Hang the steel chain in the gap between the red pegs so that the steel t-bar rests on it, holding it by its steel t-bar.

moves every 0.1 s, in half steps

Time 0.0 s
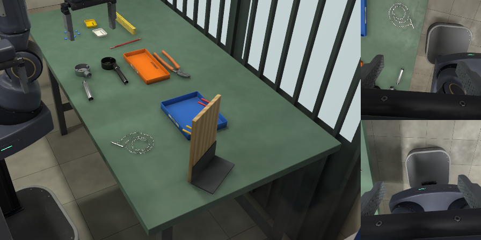C539 R403643433500600500420500440110e325587444 L447628491500600500420500440110e380585528

R498498501 L496498501500500500460
L499506502500498500460
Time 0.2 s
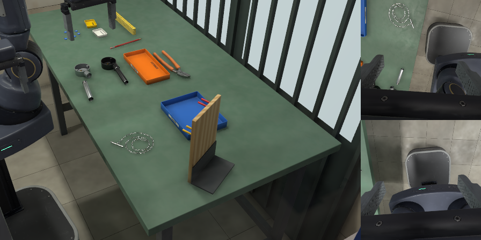C539 R403643433500600500420500440110e325587444 L447628491500600500420500440110e380585528

L499518502500498500460
R496500501 L500540506500496500460
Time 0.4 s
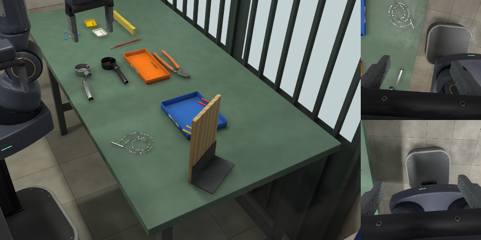C539 R403643433500600500420500440110e325588444 L448630491500600500421500439092e380585528

L500562508500492500460
L501584510500488500460
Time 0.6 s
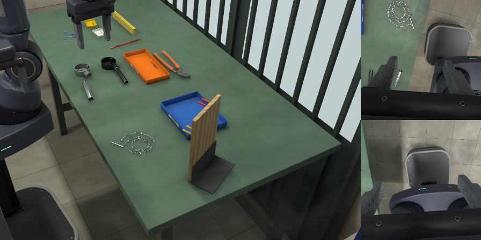C539 R403643433500600500420500440110e325587444 L448639492499600500423500436062e379585528

L501600512499488498460e492500492
L501606512499488498468e497500490
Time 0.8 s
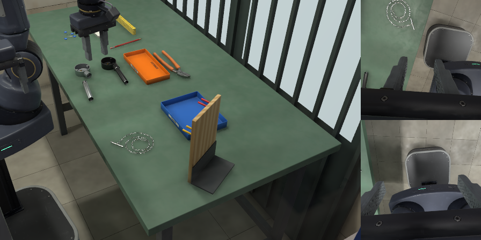C539 R403643433500600500420500440110e325587444 L448647492500600500425500434040e379585528

L502608514499486498500e511498493
L504608514500486500500e524498498
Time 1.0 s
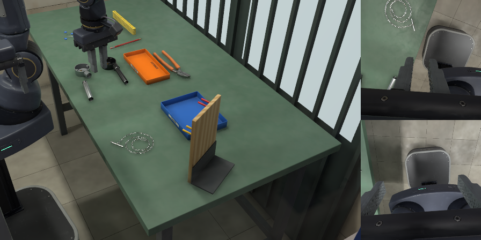C539 R403643433500600500420500440110e325587444 L449661494500600500430500429022e379585527

L504610514500486500500
L503606512500488500500
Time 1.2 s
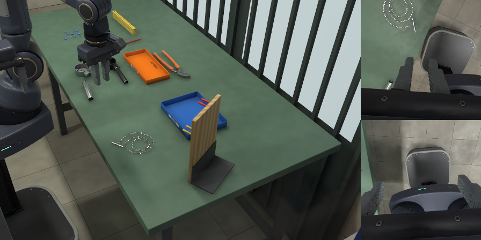C539 R403643433500600500420500440110e325588444 L450673495499600500433500426022e383584527

L501608512499486498500
L502608514499486498500
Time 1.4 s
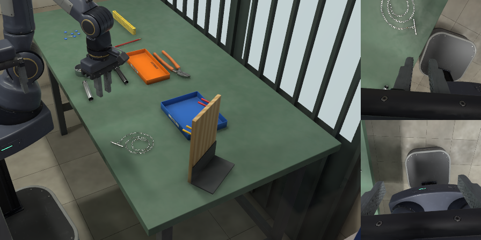C539 R403643433500600500420500440110e325588444 L450685497500600500437500422022e390585529

L502610514499486498500
L503606512500488500500
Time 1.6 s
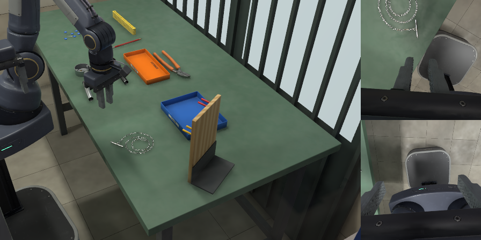C539 R403643433500600500420500440110e325587444 L450696498500600500441500419022e399586532

L503606512500486500500
L503606510499486498500
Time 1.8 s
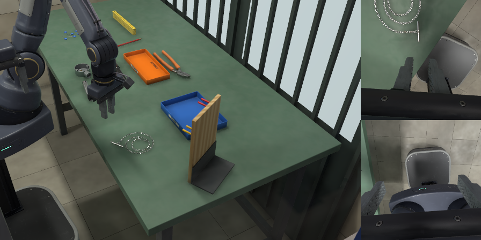C539 R403643433500600500420500440110e325587444 L451707499499600500445500417022e412590537

L502608508499486498500e623570544
L499602504499488498500e613572528
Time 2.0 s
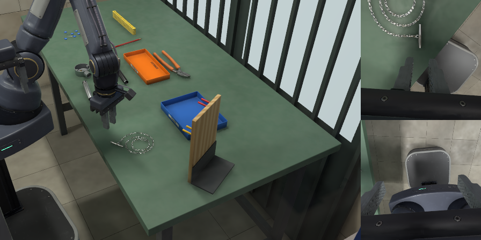C539 R403643433500600500420500440110e325587444 L451716500499600500448500415022e425597542

L499592502499488498500
L497572503499490498500
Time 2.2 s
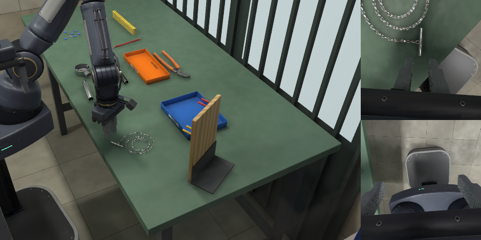C539 R403643433500600500420500440110e325587444 L451728500499600500452499412022e435605544

L498546501
L498524501
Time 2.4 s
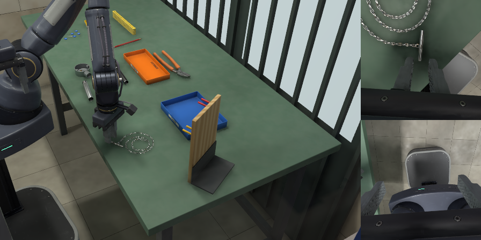C539 R403643433500600500420500440110e325587444 L451732500500600500453499411022e440608543

hold
hold
hold
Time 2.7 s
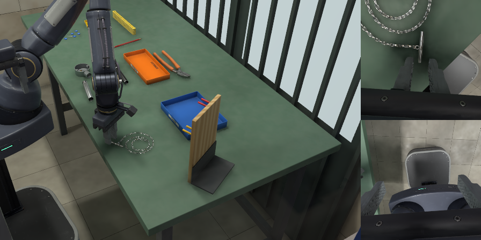C539 R403643433500600500420500440110e325587444 L451733500500600500453500412022e441609543

hold
hold
L497496503500498500500
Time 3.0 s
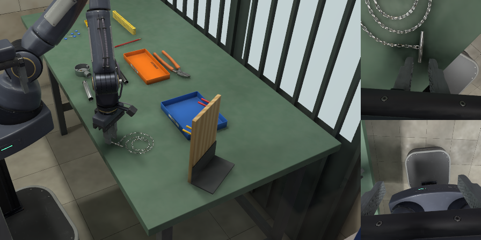C539 R403643433500600500420500440110e325587444 L451733500500600500454500411022e441609543

hold
hold
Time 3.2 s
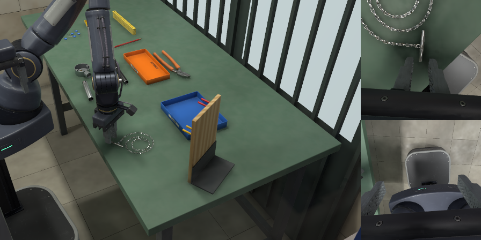C539 R403643433500600500420500440110e325587444 L451733500500600500454500411022e441609543

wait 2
L500502500
L502506499
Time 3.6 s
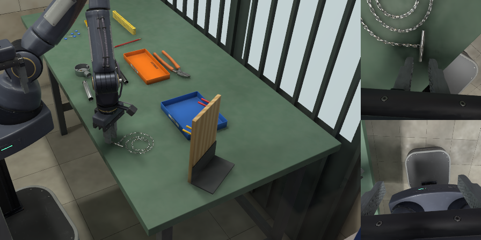C539 R403643433500600500420500440110e325587444 L451733500500600500454500411022e441609543

L502506499500502500500
L502506499
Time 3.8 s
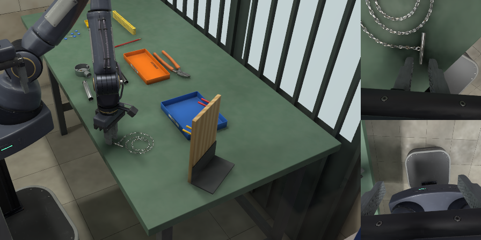C539 R403643433500600500420500440110e325587444 L452734500500600500454500411022e442610543

L500506500
L498508499
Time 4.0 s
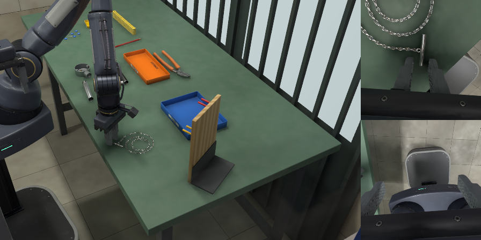C539 R403643433500600500420500440110e325587444 L452735500500600500453500412022e443611543

L498508499
L498506501
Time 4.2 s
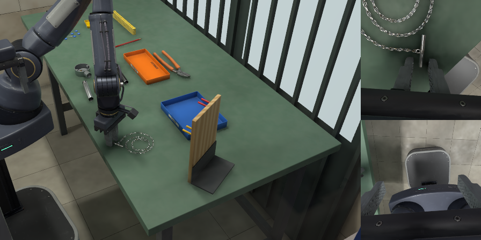C539 R403643433500600500420500440110e325587444 L452736500500600500453500411022e444612542

L498506501
L498506501
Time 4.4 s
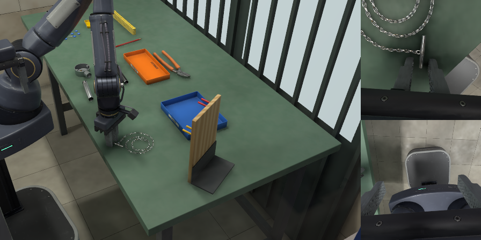C539 R403643433500600500420500440110e325587444 L452736500500600500453500412023e444612542

L498498501
hold
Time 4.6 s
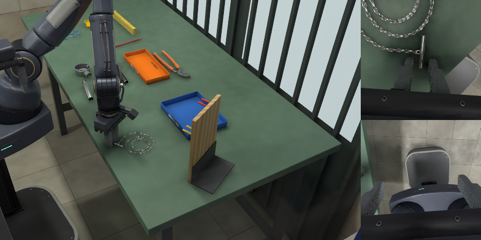C539 R403643433500600500420500440110e325587444 L452736500500600500453500412022e444612542

hold
hold
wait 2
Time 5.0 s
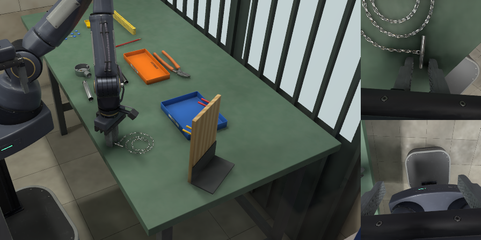C539 R403643433500600500420500440110e325587444 L452736500500600500453500412022e444612542

L496498501500500500478
hold
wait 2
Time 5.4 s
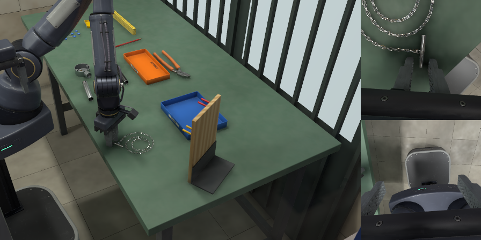C539 R403643433500600500420500440110e325587444 L452736500500600500453500412022e444612542

hold
hold
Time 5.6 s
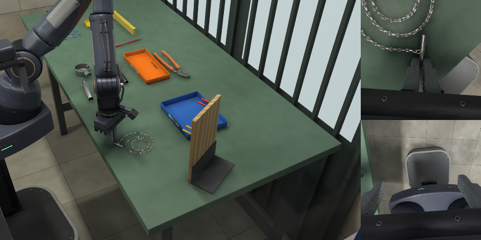C539 R403643433500600500420500440110e325587444 L452736500500600500453500412005e444612542

hold
hold
L498486501
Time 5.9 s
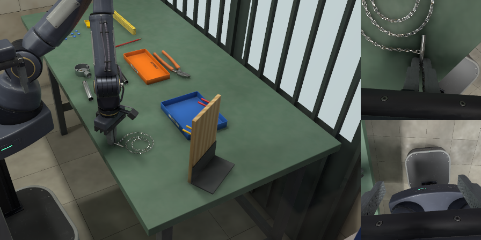C539 R403643433500600500420500440110e325587444 L452736500500600500453500412005e444612542

L500472500
L502446499500498500500
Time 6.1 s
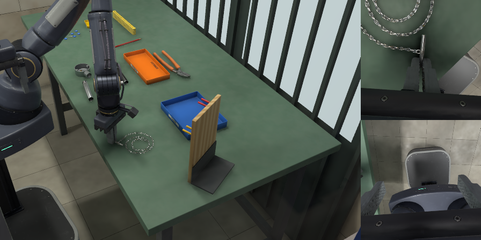C539 R403643433500600500420500440110e325587444 L452734500500600500453500411005e442610542

L506426498500494500500
L518408497502484499500
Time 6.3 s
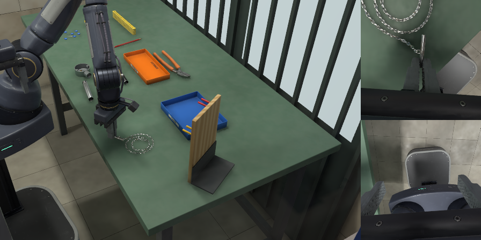C539 R403643433500600500420500440110e325587444 L453726500500600500455500411005e435604543

L531400494500476500500
L543406489500470500500
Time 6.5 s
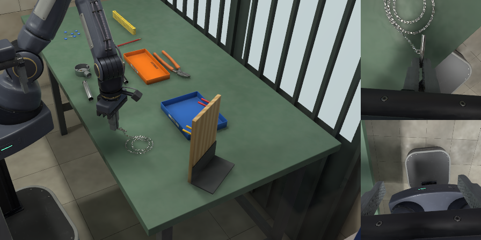C539 R403643433500600500420500440110e325587444 L456716499500600500463500407005e427598542

L549416489500464500500
L551426489500462500500
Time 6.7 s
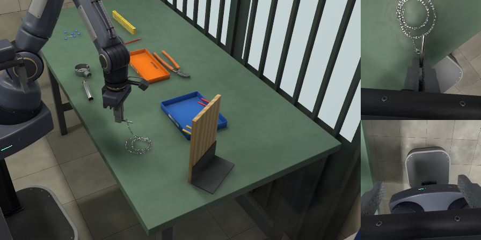C539 R403643433500600500420500440110e325587444 L461707498500600500474500403005e422596541

L553430488500462500500
L553434488500462500500e501500502
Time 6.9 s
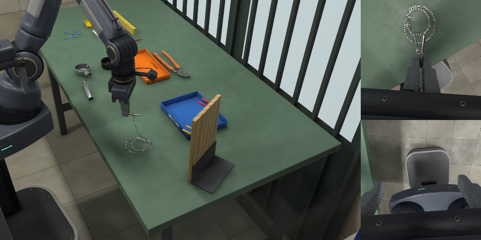C539 R403643433500600500420500440110e325587444 L467700497500600500488500401005e421595540

L553434490500462500500e507504502
L552432492500460500500e511506501
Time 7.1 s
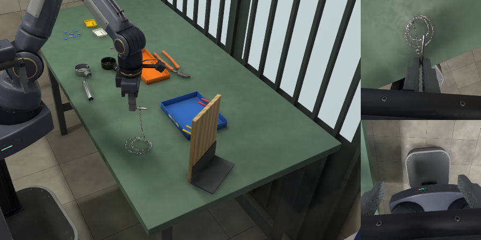C539 R403643433500600500420500440110e325587444 L473694496500600500502500400005e422595540

L551432489500462500500
L551434489499462498500
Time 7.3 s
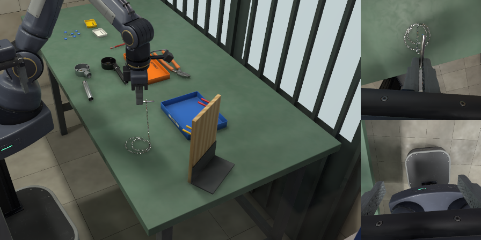C539 R403643433500600500420500440110e325587444 L477688495499600500512500401005e423596540

L553432490499462498500
L551432491500462500500
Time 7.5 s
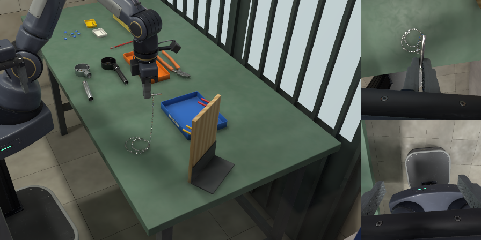C539 R403643433500600500420500440110e325587444 L483681494500600500526500403005e425597540

L551434491500462500500
L551434489502462499500
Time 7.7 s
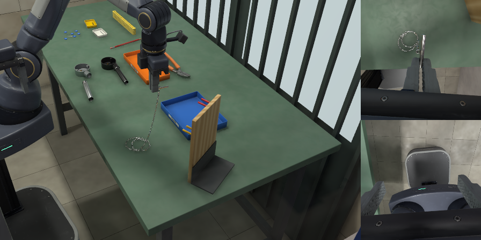C539 R403643433500600500420500440110e325587444 L489673493499600500542500409005e428598539

L551432489501462498500
L551432489499462498500
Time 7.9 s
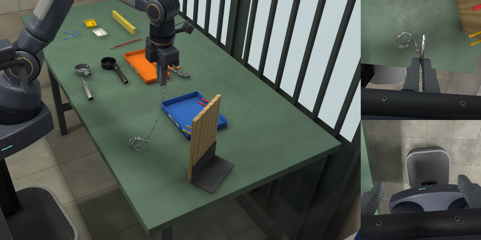C539 R403643433500600500420500440110e325587444 L495666491500600500554500416005e432600537

L551434491500462500500
L551438491500462500500
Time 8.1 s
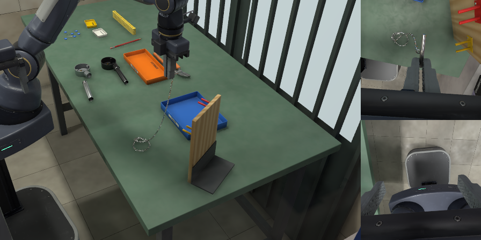C539 R403643433500600500420500440110e325587444 L501659490500600500565500424005e436603535

L553446488500462500500e551536466
L549474489499464498500e547536467
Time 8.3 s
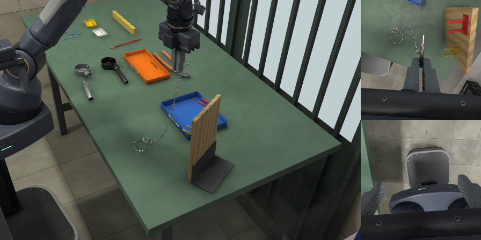C539 R403643433500600500420500440110e325587444 L506653489499600500575500434005e441606531

L541508491501468498500e540532473
L526544495502480499500
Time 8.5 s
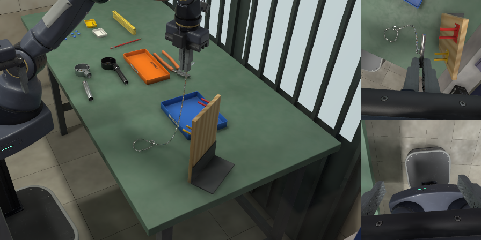C539 R403643433500600500420500440110e325587444 L511654488500600500582500443005e445609528

L512564497
L501558502499498498500
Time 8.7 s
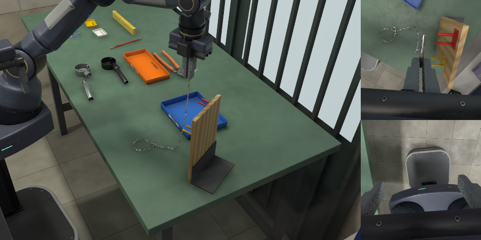C539 R403643433500600500420500440110e325587444 L513661488499600501584501446005e447611529

L496536501
L496514501
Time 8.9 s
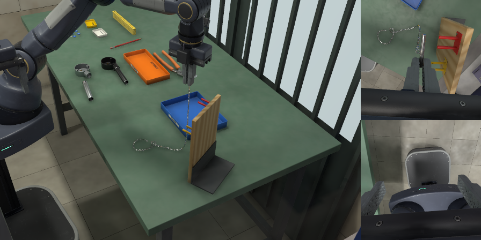C539 R403643433500600500420500440110e325587444 L513665488500600500585500447005e446611530

hold
L498498501
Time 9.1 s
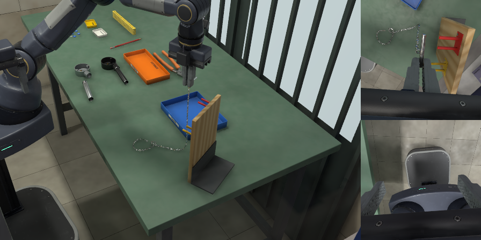C539 R403643433500600500420500440110e325587444 L513666488500600500585500447005e447611530

hold
hold
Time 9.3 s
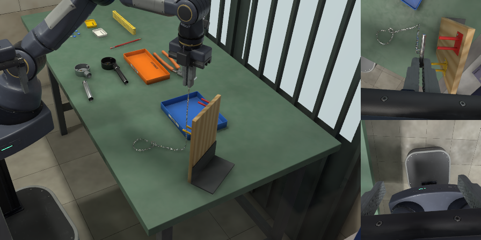C539 R403643433500600500420500440110e325587444 L513666488500600500585500447005e447611530

hold
hold
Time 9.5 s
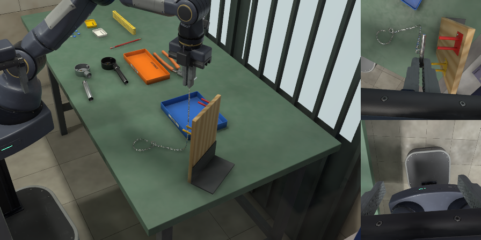C539 R403643433500600500420500440110e325587444 L513666488500600500584500447005e447611530

hold
hold
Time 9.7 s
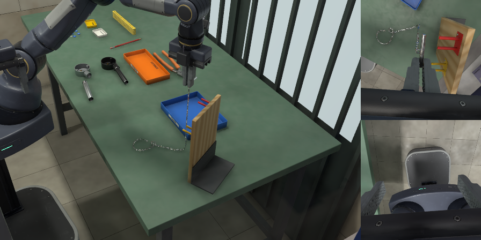C539 R403643433500600500420500440110e325587444 L513666488500600500584500446005e447611530

hold
hold
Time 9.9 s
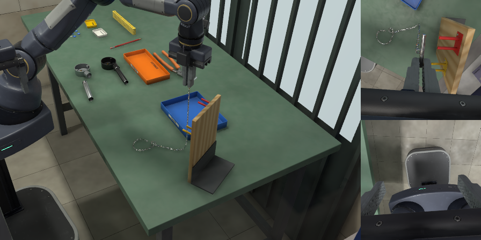C539 R403643433500600500420500440110e325587444 L513666488500600500584500446005e447611530

hold
hold
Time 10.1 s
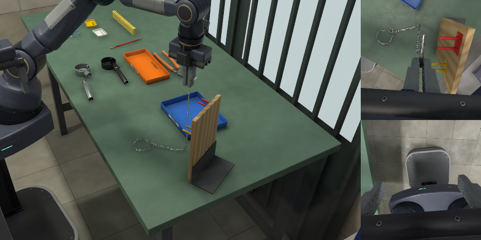C539 R403643433500600500420500440110e325587444 L513666488500600500584500446005e447611530

hold
L503506495
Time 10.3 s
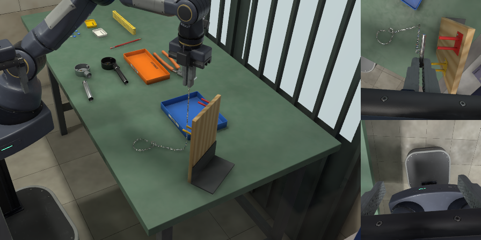C539 R403643433500600500420500440110e325587444 L513666488500600500584500446005e447611530

L512514491
L523524484
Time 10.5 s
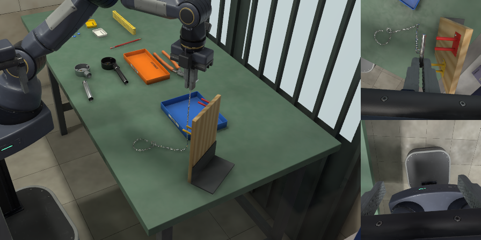C539 R403643433500600500420500440110e325587444 L515668487500600500585500447005e448612529

L528528480
L527528478
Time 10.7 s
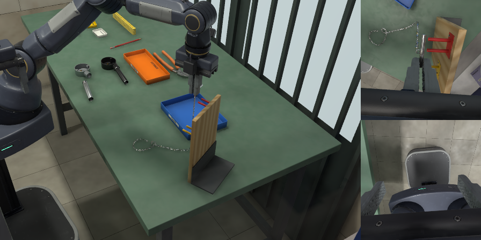C539 R403643433500600500420500440110e325587444 L518671484500600500584500446005e451615526

L526526481
L521524486
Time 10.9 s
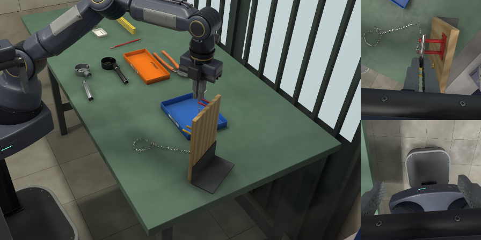C539 R403643433500600500420500440110e325587444 L521673483500600500585500447005e454619524

L516524490
L509520494
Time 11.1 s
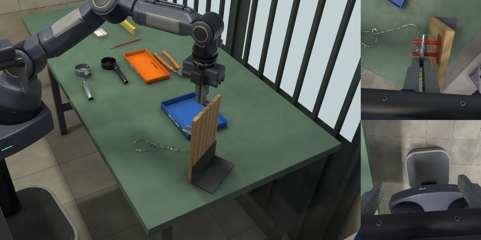C539 R403643433500600500420500440110e325587444 L523677481500600500584500447005e455621522

L501516498
L498508501
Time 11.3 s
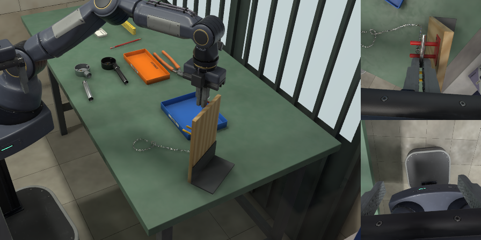C539 R403643433500600500420500440110e325587444 L523678481500600500584500446005e456622522

hold
hold
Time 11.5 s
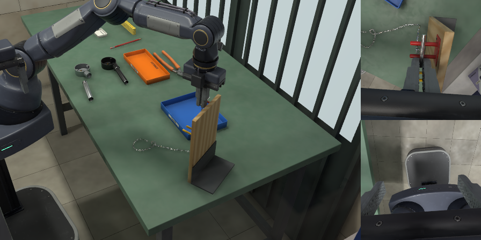C539 R403643433500600500420500440110e325587444 L523678481500600500584500446005e456622522

hold
hold
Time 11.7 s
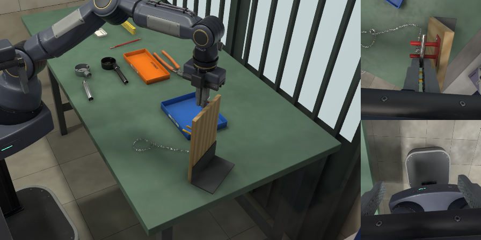C539 R403643433500600500420500440110e325587444 L523678481500600500584500446005e456622522

hold
hold
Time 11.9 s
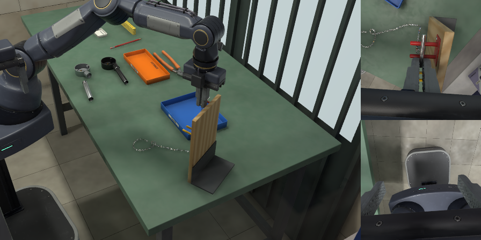C539 R403643433500600500420500440110e325587444 L523678481500600500584500446005e456622522

hold
hold
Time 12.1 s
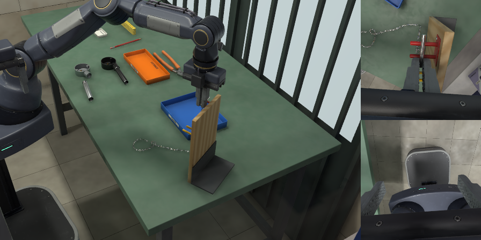C539 R403643433500600500420500440110e325587444 L523678481500600500584500446005e456622522

hold
hold
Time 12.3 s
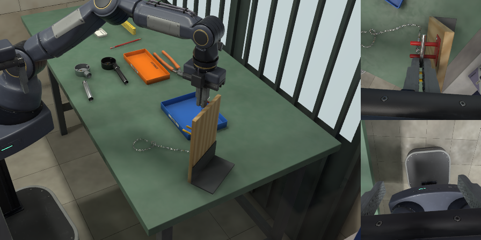C539 R403643433500600500420500440110e325587444 L523678481500600500584500446005e456622522

hold
hold
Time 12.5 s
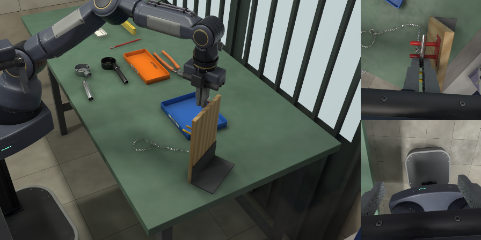C539 R403643433500600500420500440110e325587444 L523678481500600500584500446005e456622522

L496500501500500500510
L496500501500500500508
hold
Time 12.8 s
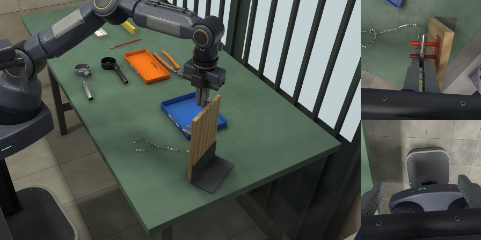C539 R403643433500600500420500440110e325587444 L523678481500600500585500447005e456622522

hold
hold
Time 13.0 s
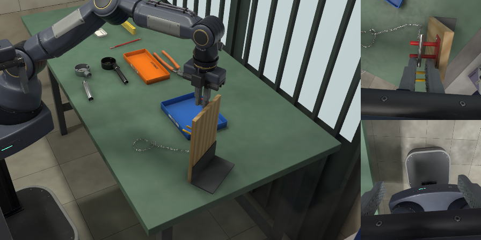C539 R403643433500600500420500440110e325587444 L523678481500600500585500447013e456622522

L498500501
L498496501
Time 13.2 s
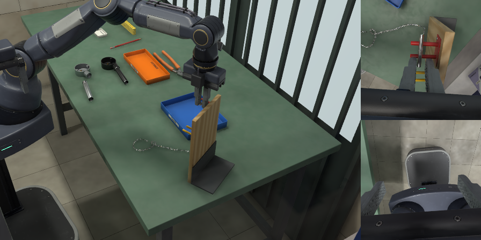C539 R403643433500600500420500440110e325587444 L523678481500600500585500447013e456622522

L498488501
L496474501
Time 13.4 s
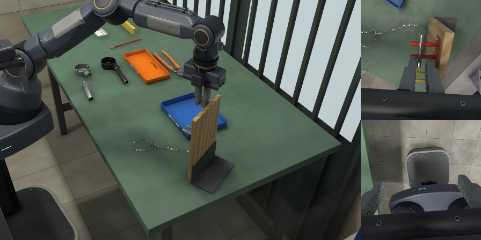C539 R403643433500600500420500440110e325587444 L523678481500600500585500447013e456622522

L489454505
L476438511500500500540
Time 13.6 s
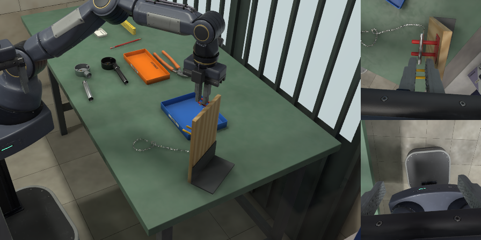C539 R403643433500600500420500440110e325587444 L523674482500600500585500447013e455620522

L457430524500500500540e470462529
L443434534500500500540
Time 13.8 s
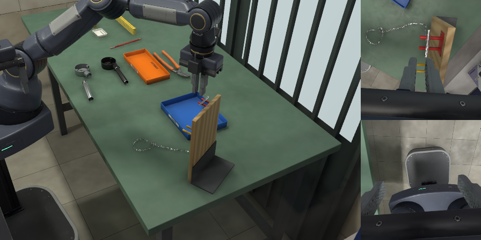C539 R403643433500600500420500440110e325587444 L521669483500600500585500447013e452616524

L443442536500500500540
L450450530500500500533
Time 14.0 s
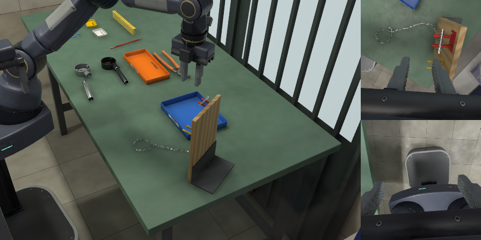C539 R403643433500600500420500440110e325587444 L515662487500600500585500447034e447611529

L464466520
L476478512
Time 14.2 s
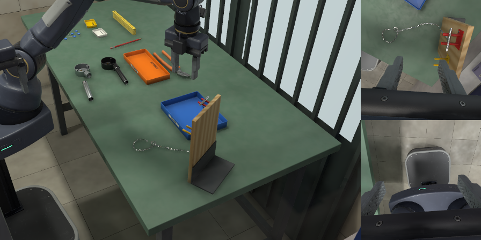C539 R403643433500600500420500440110e325587444 L510657490501600500584500447053e443607531

L489490505
hold
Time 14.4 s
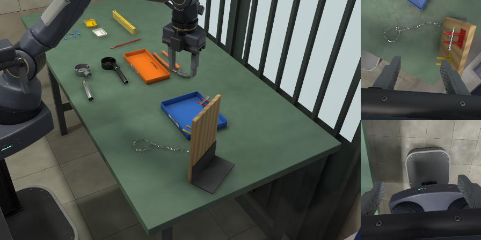C539 R403643433500600500420500440110e325587444 L509656490500600500584500446060e442607531

hold
hold
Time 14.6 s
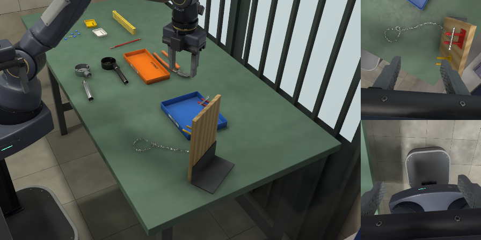C539 R403643433500600500420500440110e325587444 L509656490500600500585500447060e442607531

L496498501
hold
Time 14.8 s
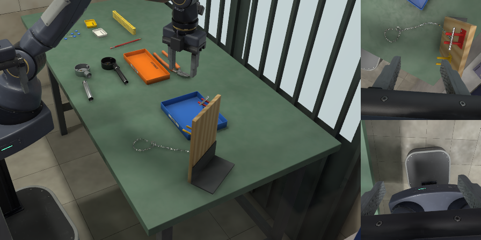C539 R403643433500600500420500440110e325587444 L509656490500600500585500447060e442607531

hold
hold
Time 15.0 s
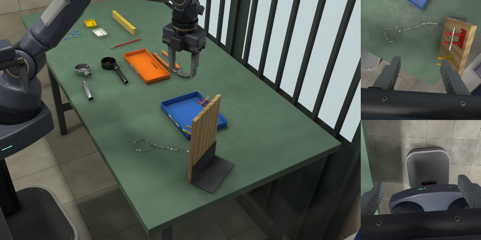C539 R403643433500600500420500440110e325587444 L508656490500600500585500447060e442607531

hold
hold
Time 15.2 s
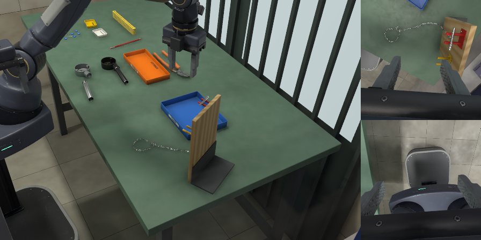C539 R403643433500600500420500440110e325587444 L508656490500600500585500447060e442607531

done
